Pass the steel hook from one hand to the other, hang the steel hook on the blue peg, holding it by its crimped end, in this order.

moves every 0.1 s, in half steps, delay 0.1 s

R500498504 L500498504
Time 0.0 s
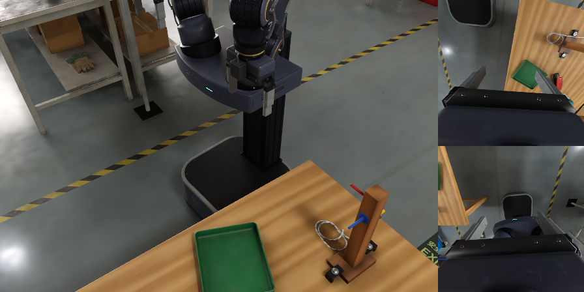C544 R449626507500600500438500578110e457577584 L514645433500600500562500421110e546579504

R502504498496498504500 L506502502500496506500
R504510488492494508500 L512506498502488516500
R509522474488486512500 L526514497507478528500
R515532460484480516491 L538524493515470538491
R519540452482478518500 L548530491521464543500
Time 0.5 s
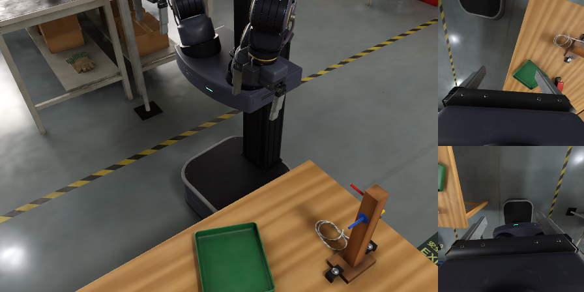C544 R450630502494600493432501574110e458577584 L518648432485599504570513430103e547579505

R519546446482474516482 L554532489527460547491
R521548447484472514500 L556530489531460549500
R521548447486472514492 L556530487533460547492
R523548447488472512500 L556530485535462545500
R523548447490472510491 L556530485535462543491
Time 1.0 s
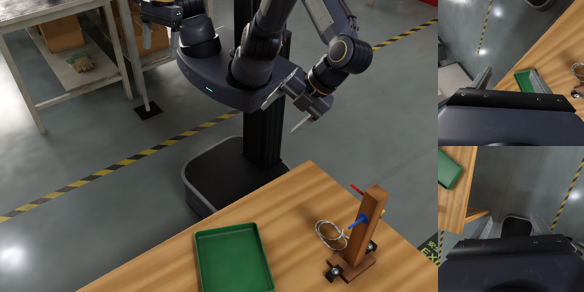C544 R455643487484596476416499555084e461578580 L533657428442580516573560468084e546584492

R521550447492472510500 L558530483537462543500
R523550449492472508491 L560530483539462541491
R523548451492472506500 L560530481541464539500
R523550451494472506491 L559528479541464539491e573582456
R523550451494474504500 L557528477541462539500e587578478
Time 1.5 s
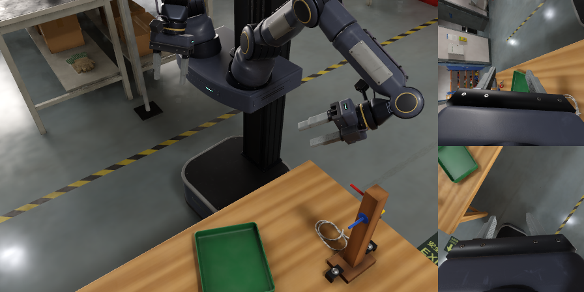C544 R462657472484593465405496531059e463583569 L549665422412545513547586518059e555602471

R525552451494472502491 L563530478541460537491e594580494
R525550453496472502500 L561530475541462535500e586578504
R523552453496472502492 L563532472543462535492e580578512
R523550453496474500500 L561532469541460533500e578574518
R523554455496474500491 L563534468541458533491e571568530
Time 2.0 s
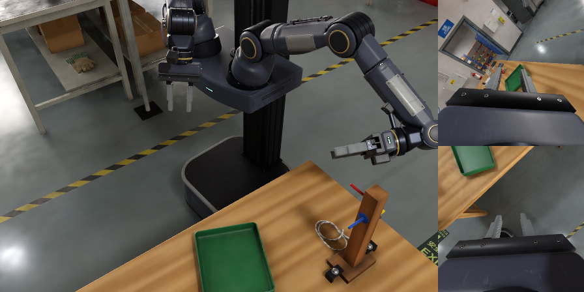C544 R468671457492591459400494505040e462591556 L566674414401512489503578563040e578623470

R525554457496472500500 L563534466541458533500e557562529
R523556457496472498491 L565538464543458533491
R523556457496472498500 L561540459543458529500
R521558459496472498500 L557544455541456529500
R521558463496474496500 L553546453539456529500
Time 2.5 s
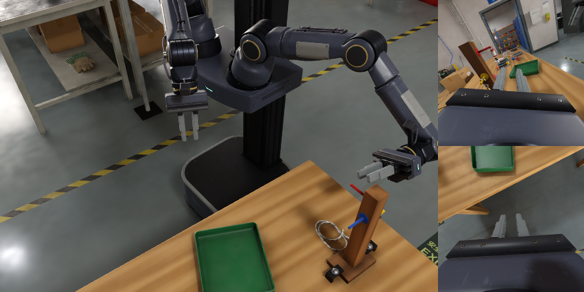C544 R475687444504590456402494479022e459604543 L583685403412495453456542579022e592638476

R521556465496476496500 L547546449539456527500
R517550470494478496500 L531540451535460523500
R513542478496482496500 L513532456528468517500
R508532486498486498500 L501522466520476512500
R504520492498490500500 L495512476514484508500
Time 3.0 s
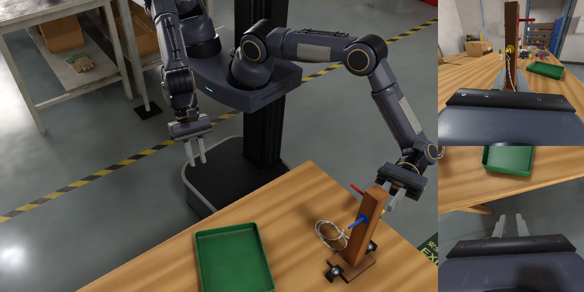C544 R479701436516588456408497460022e454620534 L592696390435498424424506565022e594642477

R504510498 L494504488508490504500
hold
hold
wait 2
R500498504
R500496506 L498496504
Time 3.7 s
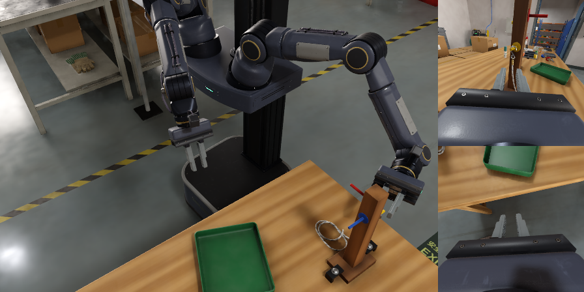C544 R480703435518588456410496457022e453623532 L591697387440500420420500560022e593640476

hold
R500498504 L500496504
hold
hold
L490496494502500500496
L482496484
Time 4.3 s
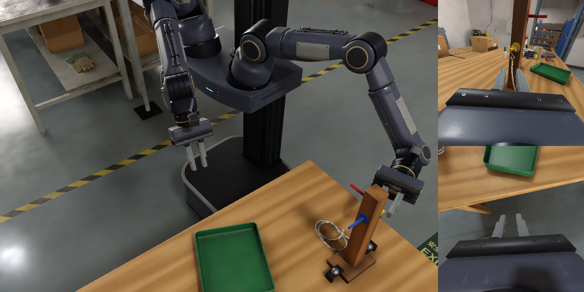C544 R480703435518588456410496457022e453623533 L591697387440500420420500560022e593640476

L477496477
L477498477
L479498477
L481498478
L484498482
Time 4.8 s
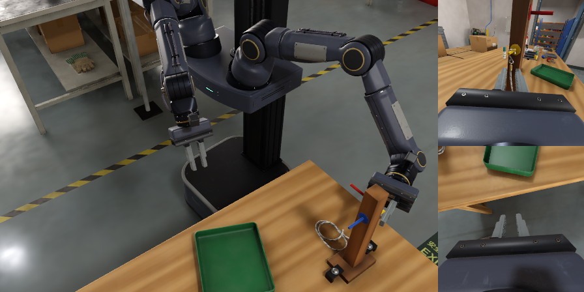C544 R480703435518588456410496457022e453623533 L585697381440500420420500560018e590640473

L486498486
L492498494
hold
hold
L500496502500498500496
hold
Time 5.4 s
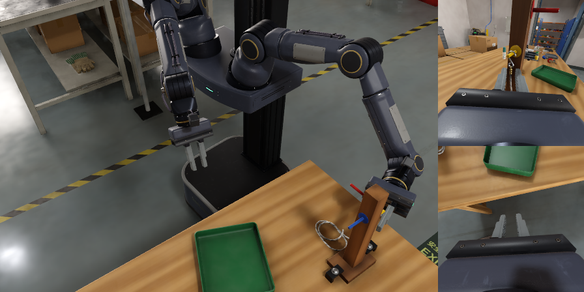C544 R480703435518588456410496457022e453623533 L583697378440500420420500560018e589640472

hold
L502498504500500500496
hold
L502498504498500500497
hold
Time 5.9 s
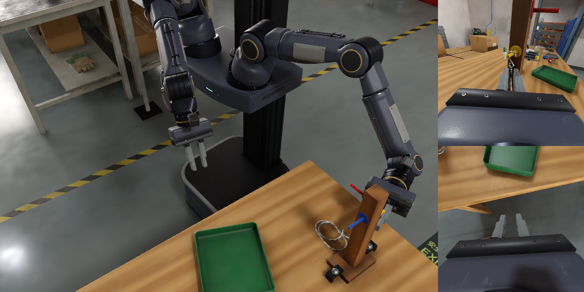C544 R480703435518588456410496457022e453623533 L583697378440501420420499560010e589640472

L500498502500500500497
hold
hold
L498498504500500500506
hold
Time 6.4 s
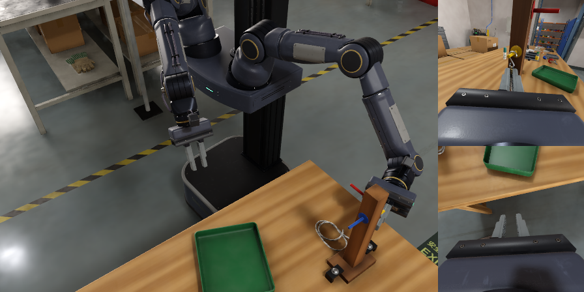C544 R480703435518588456410496457022e453623533 L583696378440500420420500560004e589640472

hold
hold
hold
hold
hold
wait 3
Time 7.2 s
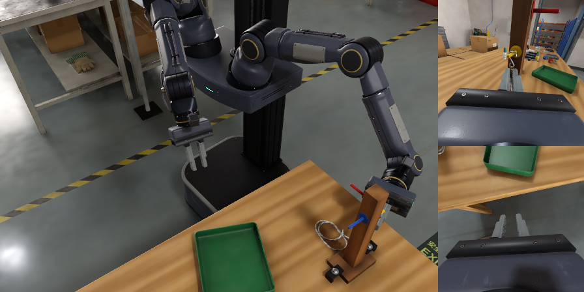C544 R480703435518588456410496457022e453623533 L583696378441500420420499559005e589640472

L502496504498502498500
L504494506
L512494510
L520496516
L526496519
L524498521
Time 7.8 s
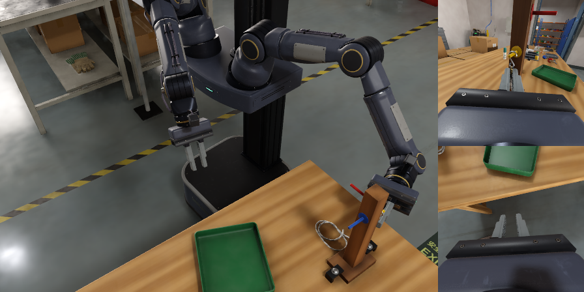C544 R480703435518588456410496457022e453623533 L585696379440500420420501560005e589640473

L509498530
L491498538500502498500
L479498536498510490500
L477502529496518480500
L473502527497524474500
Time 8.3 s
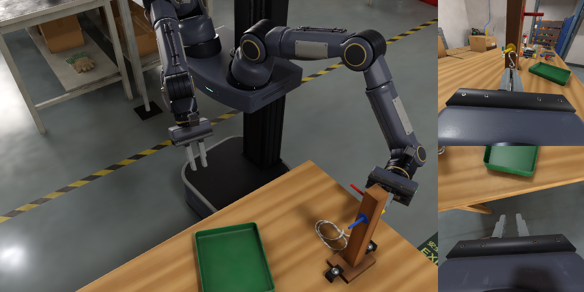C544 R480703435518588456410496457022e453623533 L586696387438502422422503562005e591637475

L471502529499524472500
L465502535499524472500
L459504539497524472500
L457506541497524474500
L455508543499524474500
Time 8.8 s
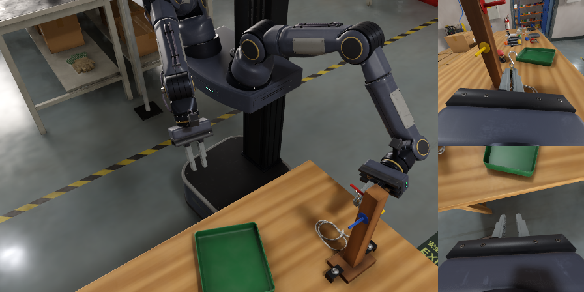C544 R480703435518588456410496457022e453623533 L577698395425518436440523577005e587630474

L453510545499524472500
L455512545499524472500
L459514539499524474500
L467512531497522476500
L473512527497522474500
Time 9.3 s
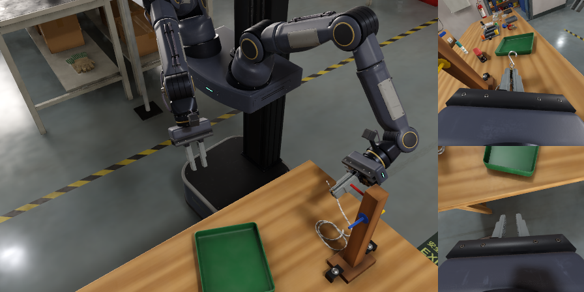C544 R480703435518588456410496457022e453623533 L565701406420537453466536587005e581620474

L479510526499522472500
L479510526499524474500
L479512526499524474500
L477512523497524472500
L477512523497524472500
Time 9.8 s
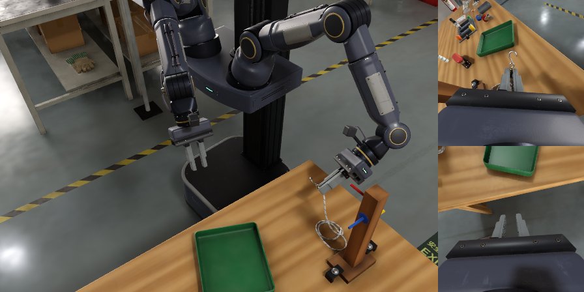C544 R480703435518588456410496457022e453623533 L559705412423555469496544590005e574614473

L479512526499522472500
L481514526499522472500
L479514524499524474500
L479514524497524474500
L479514524497524472500
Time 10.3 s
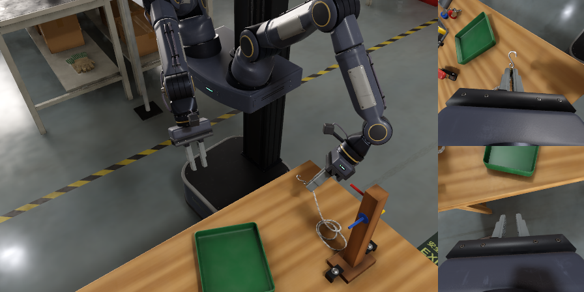C544 R480703435518588456410496457022e453623533 L553709418434574484527543586005e566607473

L479512526497524472500
L479514526499522472500
L479514524499522472500
L479514524499524472500
L481514524499524472500
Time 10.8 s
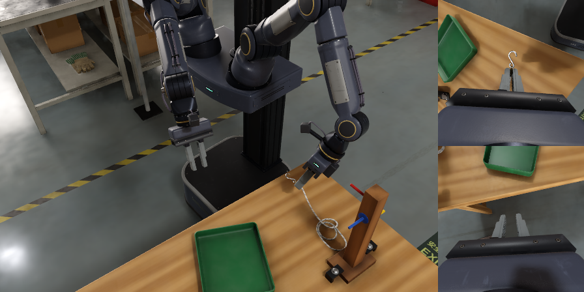C544 R480703435518588456410496457022e453623533 L548714424453588494555534576005e558601474

L481512522497522474500
L481512524497524474500
L481514524499524472500
L481512522499522472500
L484510520497522472500
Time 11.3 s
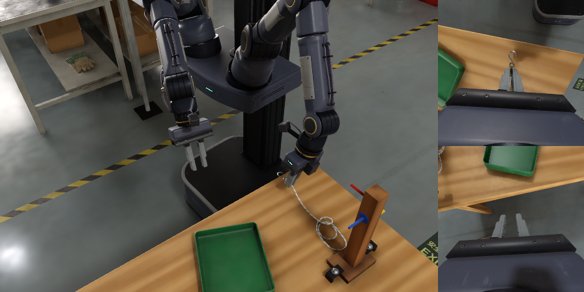C544 R480703435518588456410496457022e453623533 L543718430477597500578518560005e549596475

L488510518497522474500
L490512514499520478500
L490514512498516482500
L490522510
L492528510500502496500
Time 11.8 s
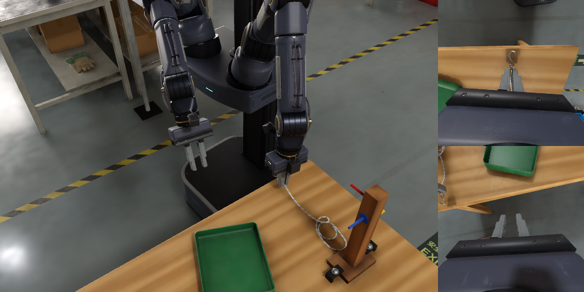C544 R480703435518588456410496457022e453623533 L539722434499600500590501544005e538595473

L498530508
L500526504
L500514502
hold
hold
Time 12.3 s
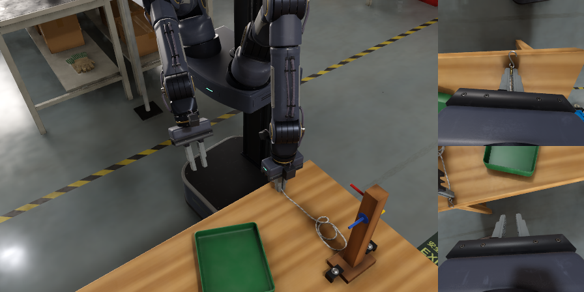C544 R480703435518588456410496457022e453623533 L538728435501600500590499543005e536599469

L500500504
L500500504500500500528
hold
hold
hold
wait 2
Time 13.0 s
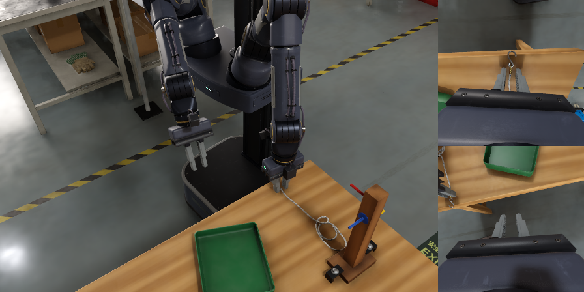C544 R480703435518588456410496457022e453623533 L538729435501600500590499544027e536599469

L494498500
L496484500
L500466500
L506446496
L508438490
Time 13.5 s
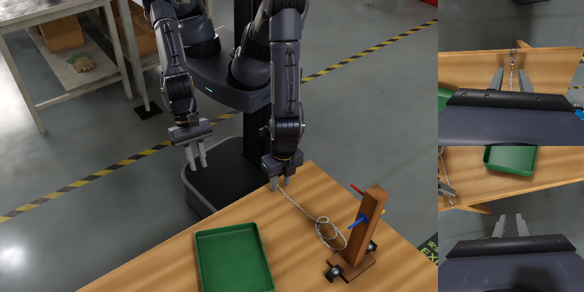C544 R479703435518588456410496457022e453623533 L538724435501600500590499543032e536597471

L508442486500498500500
R502498502 L506452486502492498500
R514502502 L506464490508482496500
R532506505 L506474496514470494500
R558510505 L506480500516466494500
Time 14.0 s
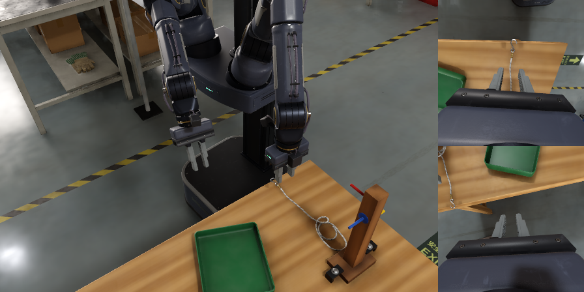C544 R482704435518588456410496457022e454623532 L540711431502600504585496552032e537591478

R574514506 L504482500514468494500
R588518506498500498500 L504480500514468494500
R596518506 L504480498514466494500
R596518506 L504480498514468494500
R598520506 L504480498514468494500
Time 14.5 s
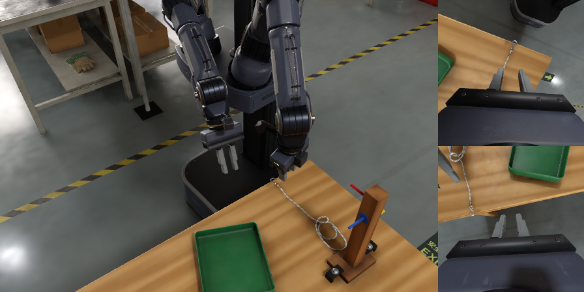C544 R504709436518587455410497457022e467625530 L541706430504598519564483575032e533593475

R600520506 L502480498514468494500
R598520506 L502478498514468492500
R590518506 L504478498514468492500
R578516506 L504478496514468494500
R558510505 L504478496514468494500
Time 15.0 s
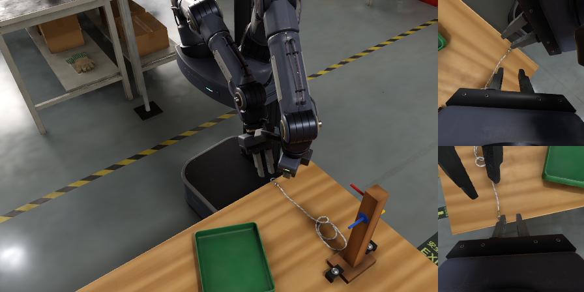C544 R530714436518588455410497457022e486634530 L542701429502594533538468587032e531597471

R538506505 L502476496514466494500
R518502502 L502476496514468494500
R506500504500498500500 L504476496514468494500
L504476494514468494500
L502476494514468494500
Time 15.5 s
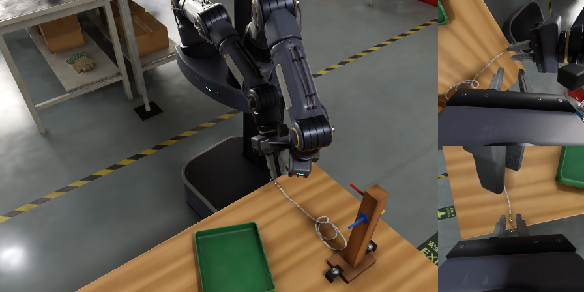C544 R537716437518588455410497457022e493640530 L543695427495589546508455589032e530602466

L502476494514468494500
L504476494514468494500
L504478494512470494500
L502480496510474496500
L500488498506484498500
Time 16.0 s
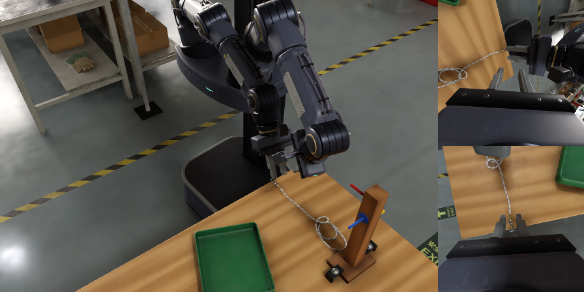C544 R537716437519588455410497456022e492640530 L543689424485583554480444581032e531607462

L500496502
hold
hold
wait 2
Re492510494
R500498502500500500496
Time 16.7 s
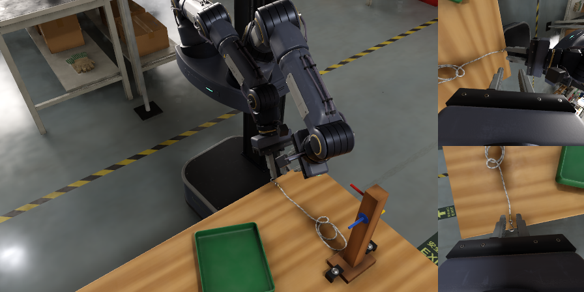C544 R537716437518588455410497456022e492640530 L543688424483582554476443579032e531608461

R502510502
R504522500
R506530498500502500500
R506532498500502498496
R506528498
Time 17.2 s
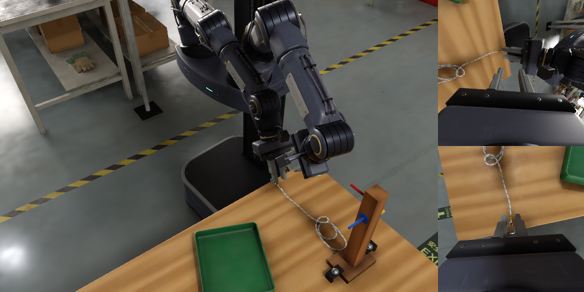C544 R538721436518588456410497457014e493645529 L543688424483582554476443579032e531608461

R504520494
R504518494
R504516496
R502508500
hold
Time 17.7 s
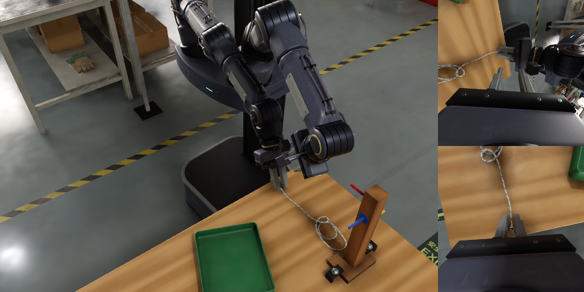C544 R539727434519588456410498457014e495656529 L543688424483582554476443579032e531608461

hold
R498498504500500500496
hold
R500498504
hold
R500498506500500502497
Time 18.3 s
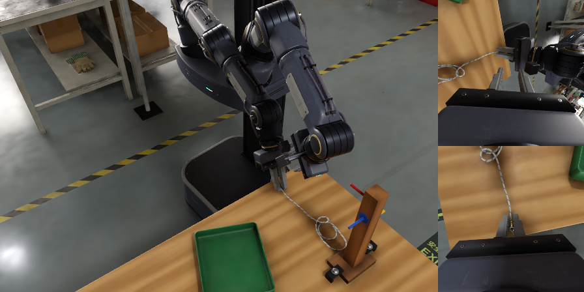C544 R539727434519588456410498457010e495657529 L543688424483582554476443579032e531608461

hold
R500498504498500500497
hold
hold
hold
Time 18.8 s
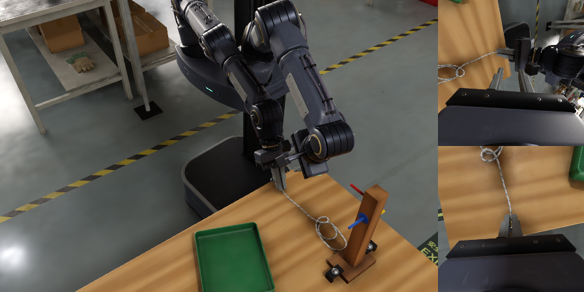C544 R539727434519588455410497457004e495656529 L543688424483582554476443579032e531608461

R496484508
R490470512500500500506
R484458510
R482456506
R482458500498494504500
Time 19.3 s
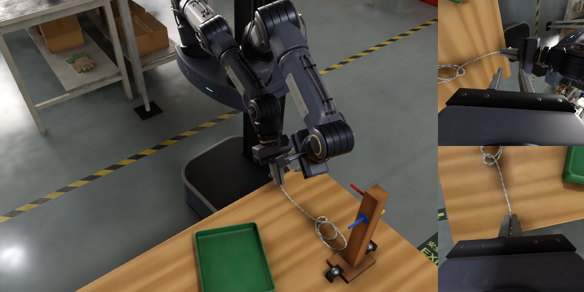C544 R537722435519587455410497457004e493648529 L543688424483582554476443579032e531608461

R484466498494488510500
R488476496488482514500
R492482496484478518500
R492486496484476520500
R494484496484476520500
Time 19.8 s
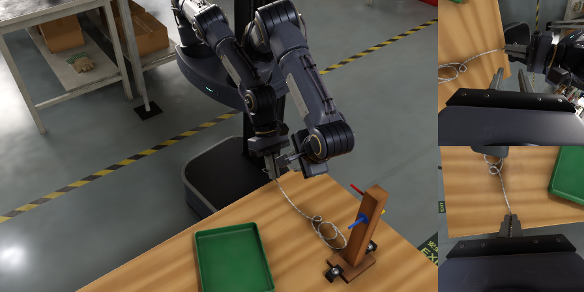C544 R533714433516586451417485447004e490640529 L543688424483582554476443579032e531608461

R492484496484476520500
R492484496484476520500
R492484496484476520500
R492484494484476520500
R492484494484476518500
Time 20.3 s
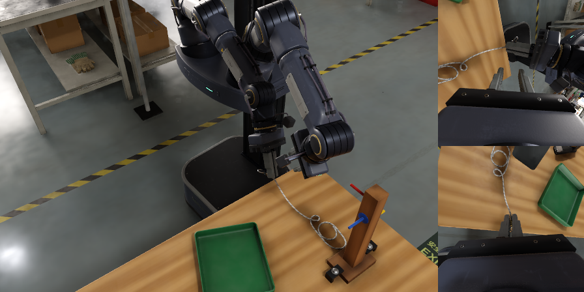C544 R531711431513580441436462434004e490634531 L543688424483582554476443579032e531608461

R492484496484476518500
R490482494484476520500
R492482494484476520500
R492482492484476520500
R492482494484476520500 L498498502
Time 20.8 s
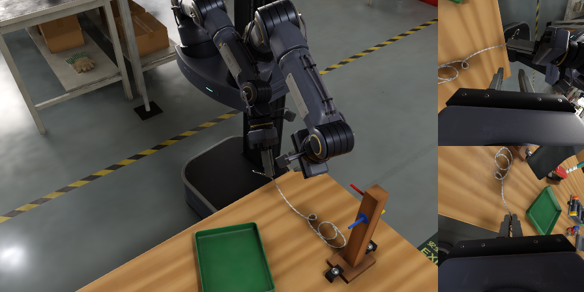C544 R529707429514573433460442429004e489630532 L543688424483582554476443579032e531608461

R492482494484476520500 L488498498
R492482492484476520500 L472496491
R492482492484476518500 L450496483
R490482494486476518500 L437498476
R490480492484476520500 L429498472
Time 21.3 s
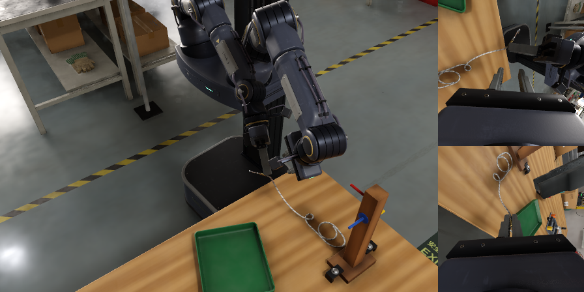C544 R527702426518565426488427433004e487627532 L538688421483582554476443579032e529609460

R492482492484476520500 L435498474502500500500
R494482492486478518500 L450498481
R494484494488482514500 L466498487500500500500
R498490500492490508500 L484498498
hold
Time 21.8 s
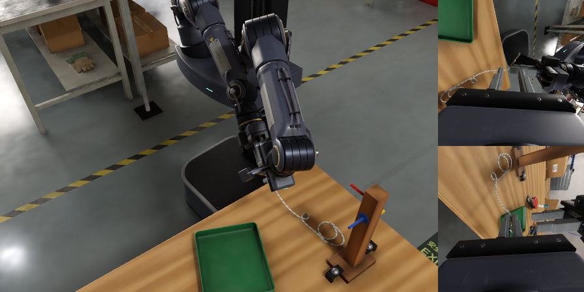C544 R525698423523558422515419444004e483626532 L522688415484582555476442578032e523615457

hold
hold
L498510510500500500504
L494520520
L491524524498502500500
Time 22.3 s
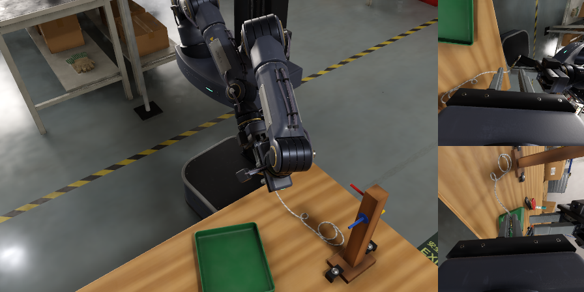C544 R525698423524557422517418445004e484625532 L521689415483582555476442578032e523615457

L493526524
L495526522
R500498502 L496522518
L496520518
L496516516
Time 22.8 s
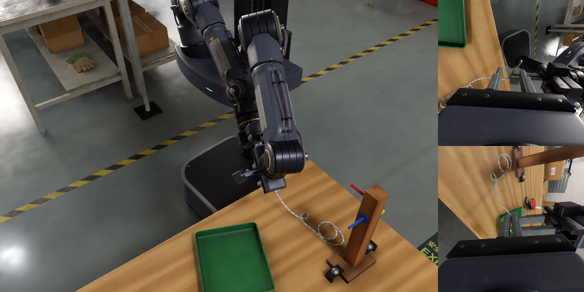C544 R525698423524557422517418445004e484626532 L520696420484582555476443579036e521613458

L498508510
hold
hold
L500498504500500502496
hold
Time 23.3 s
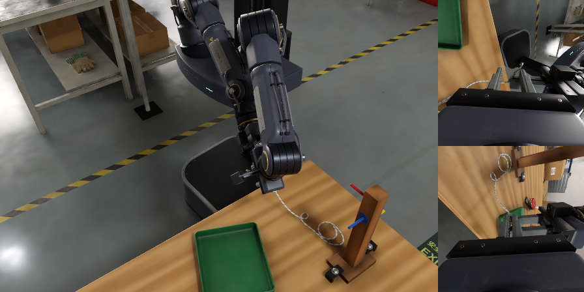C544 R525698423524558422516418445004e484626532 L519699422484582555476443579036e521612459

hold
L500498502500500500496
hold
L500498502500500500496
hold
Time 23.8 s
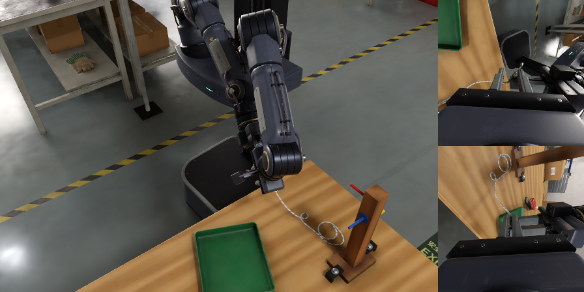C544 R525698423524557422516418445004e484626532 L519699422483582555477442578028e521613458

L502498504498500498496
hold
L500496502500500500496
L500498502
L500498502500500500496
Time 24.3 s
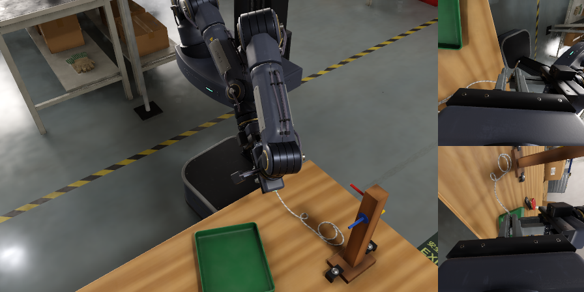C544 R525698423524557422516418445004e484626532 L519699422484582555477443579017e521612459

hold
L500498504500500500497
hold
L500498502500498500497
hold
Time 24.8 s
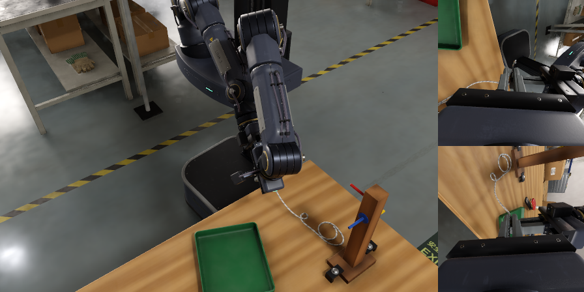C544 R525698423524558422516418445004e484626532 L519699422484582555477443578010e521612459

L500498504500500500497
hold
hold
R500498504500498500523 L500498504498500500506
hold
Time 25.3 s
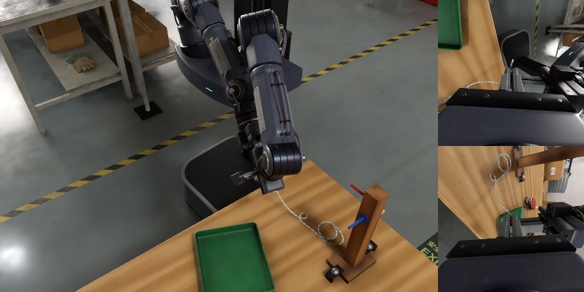C544 R525698423524557422516418445004e484625532 L519699422483582555476442578004e521613458

L500498502500500500500
hold
hold
hold
R500494510
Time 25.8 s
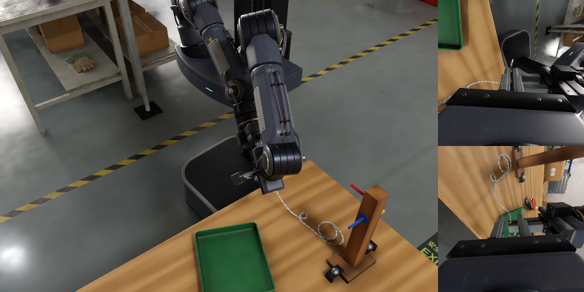C544 R525698423524558422517418445027e483626532 L519699422483582555476443578004e521613458

R495486522
R489470540
R481456560
R459454559500504500500
R429468538500510500500
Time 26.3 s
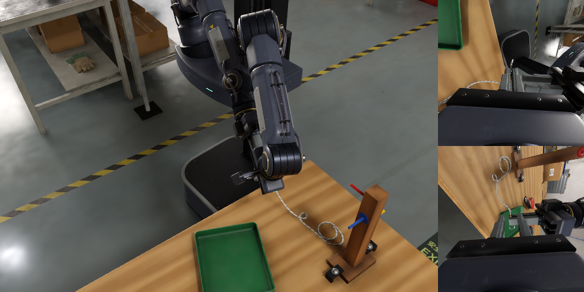C544 R522692430524557422517418445027e487614538 L519699422483582555476443578005e521613458

R408482516500514500500 L502498498494494500500
R394492499500516500500 L506498490488486500500
R392496491500518502500 L510496484480480498500
R392496489500518502500 L512496482476474497500
R396496491500518500500 L514496480476472497500
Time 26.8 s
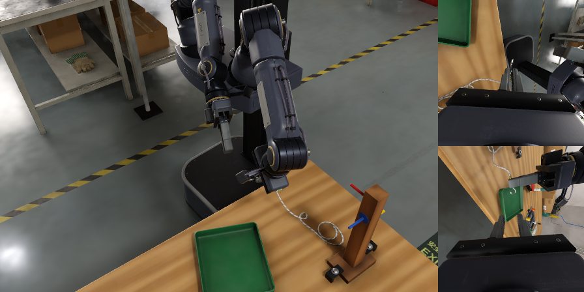C544 R497687434514557419510418444027e483606544 L520699420479586546469449580005e522609461

R392496489500518500500 L514496480476472497500
R398496489500516500500 L512496480476474497500
R406496492500514500500 L512494480474474497500
R422496494500512500500 L514494480474474497500
R448496497500510500500 L514494480476474499500
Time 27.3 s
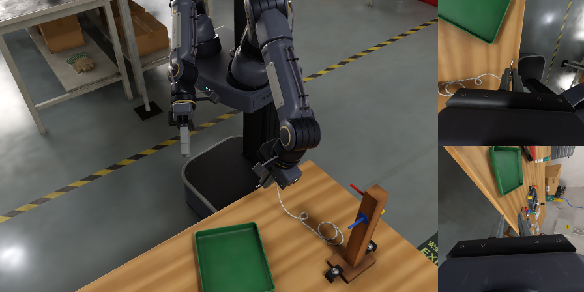C544 R469687431502558418501418442027e470606542 L524698414473594519447469579005e526600467

R470498499 L514494480478472499500
R488498502 L514492482480470500500
L514492482478470499500
L514492484478470499500
R502498504 L514492484478470499500
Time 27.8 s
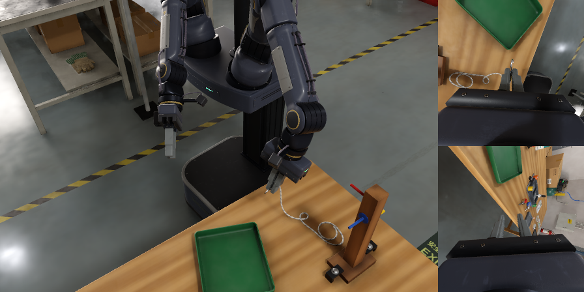C544 R461686430498558418498418442027e466606541 L527697408472596492427484567005e528594474

L514492482480470500500
L514492482480470500500
L512490484478472499500
L514490484478472497500
L516490484478470497500
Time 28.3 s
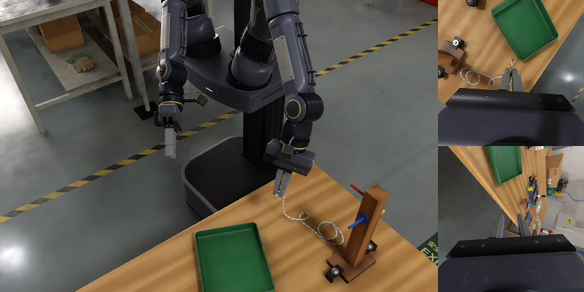C544 R462686430498558418498418442027e466606541 L531696402478591466411496546005e530589480

L516490482478470497500
L514490482478472499500
L514490482478472499500
L518490482478470499500
L518490484478470497500
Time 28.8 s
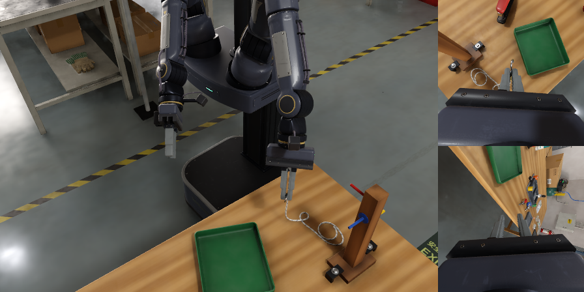C544 R462686430498558418498418442027e466606541 L535694397492582444402503519005e533587483

L518490484478472495500
L518488482476474495500
L518484480474474495500
L515482478474476495500
L512486480474476495500
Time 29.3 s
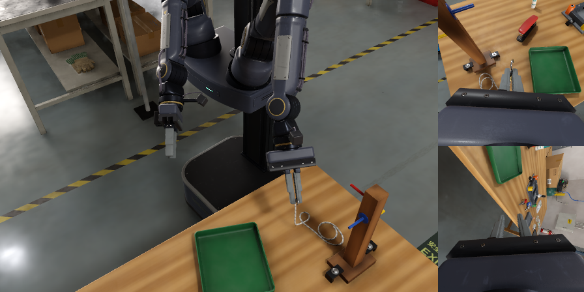C544 R462686430498558418498418442027e466606541 L541691391512568428401508492005e544589482

L517488478472474493500
L519486474472476493500
L517486468472478491500
L519486466470480491500
L519486464468480491500
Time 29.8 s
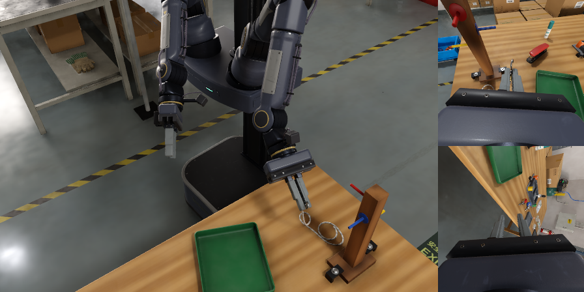C544 R462686430498558418498418442027e466606541 L545688384532548418406508468004e542595474

L521484465468482491500
L525486463470482489500
L531486459472484489500
L535486453472486489500
L543486449472486489500
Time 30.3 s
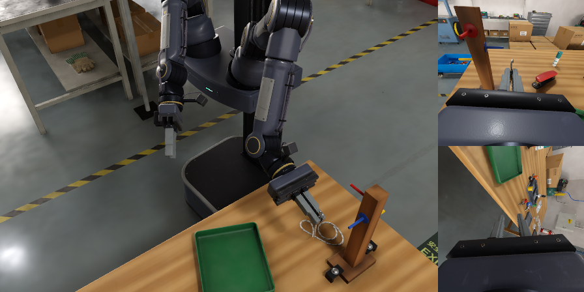C544 R462686430498558418498418442027e466606541 L551685373550521416413505450004e538607462

L541490453474488491500
L531492465480490494500
L518492480488494496500
L508494494
hold
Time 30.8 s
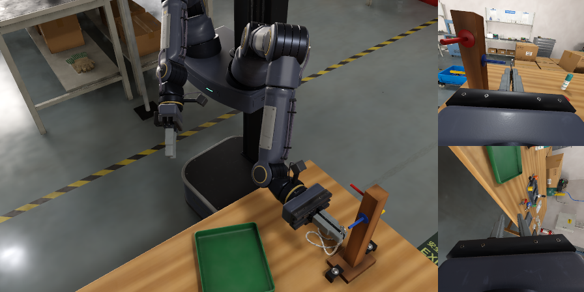C544 R462686430498558418498418442027e466606541 L560683361559500419419500441004e537620454

hold
hold
L504498506500500498500
L508500510
L514500512
L518498514
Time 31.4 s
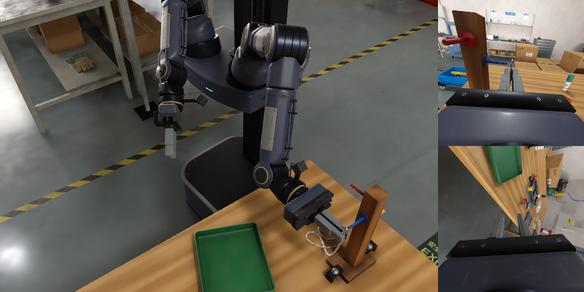C544 R462686430498558418498418442027e466606541 L561683362559499419419500441004e537620454

L520496516502500500500
L520498514
L516500512
L510502510
L506500506
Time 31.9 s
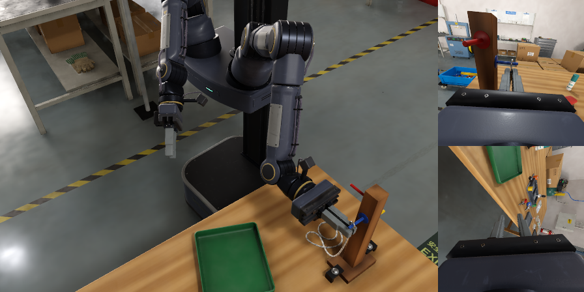C544 R462686430498558418498418442027e466606541 L566683365559500419419501441004e539618456

hold
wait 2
L500496502498500500510
hold
hold
L500498504
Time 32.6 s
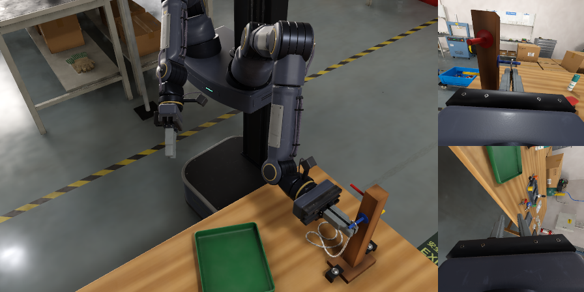C544 R462686430498558418498418442027e466606541 L566684365559500419419500441004e540618455

hold
hold
L496498508e490498500
L490498518
L481496526
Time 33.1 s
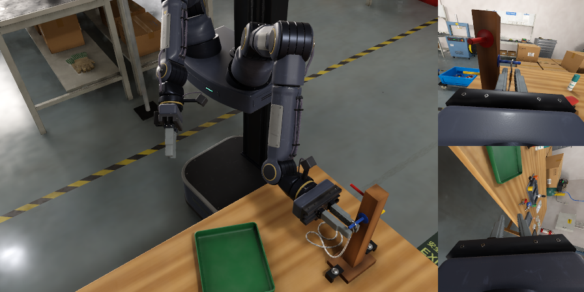C544 R462686430498558418498418442027e466606541 L566684366559500419419500441014e539618455

L481498530
L477498533500500500526
L473498539
L467496547
L463496555
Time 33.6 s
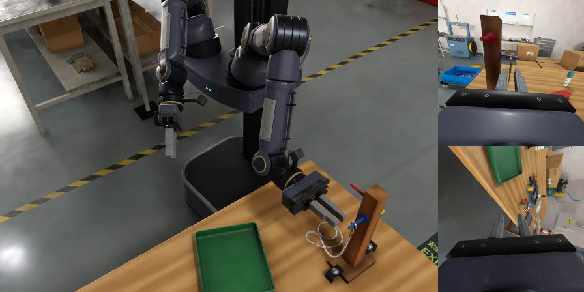C544 R462686430498558418498418442027e466606541 L560684374559500419419500441014e537615457

L465498549
L475498537
L485498522
L496498510
hold
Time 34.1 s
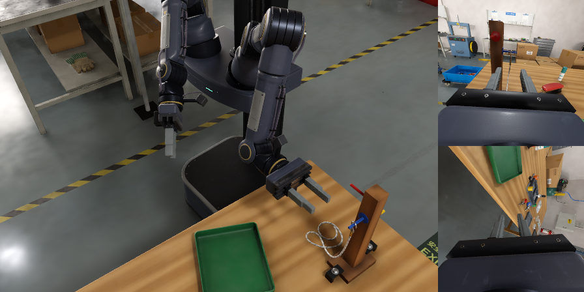C544 R462686430498558418498418442027e466606541 L552684384559500419419500441040e534612459

hold
hold
hold
hold
hold
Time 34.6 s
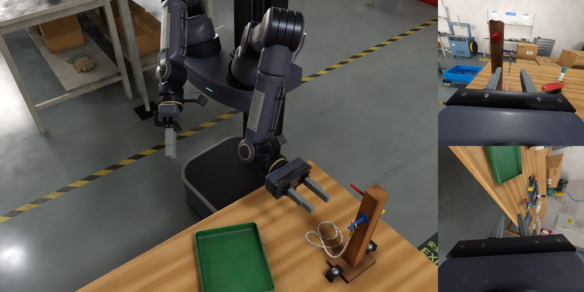C544 R462686430498558418498418442027e466606541 L552684384559500419419500441040e534612459

hold
hold
hold
hold
hold
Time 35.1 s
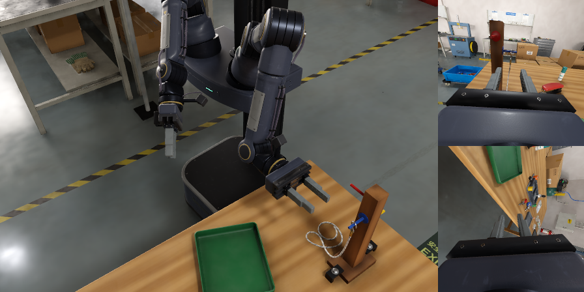C544 R462686430498558418498418442027e466606541 L552684384559500419419500441040e534612459

done
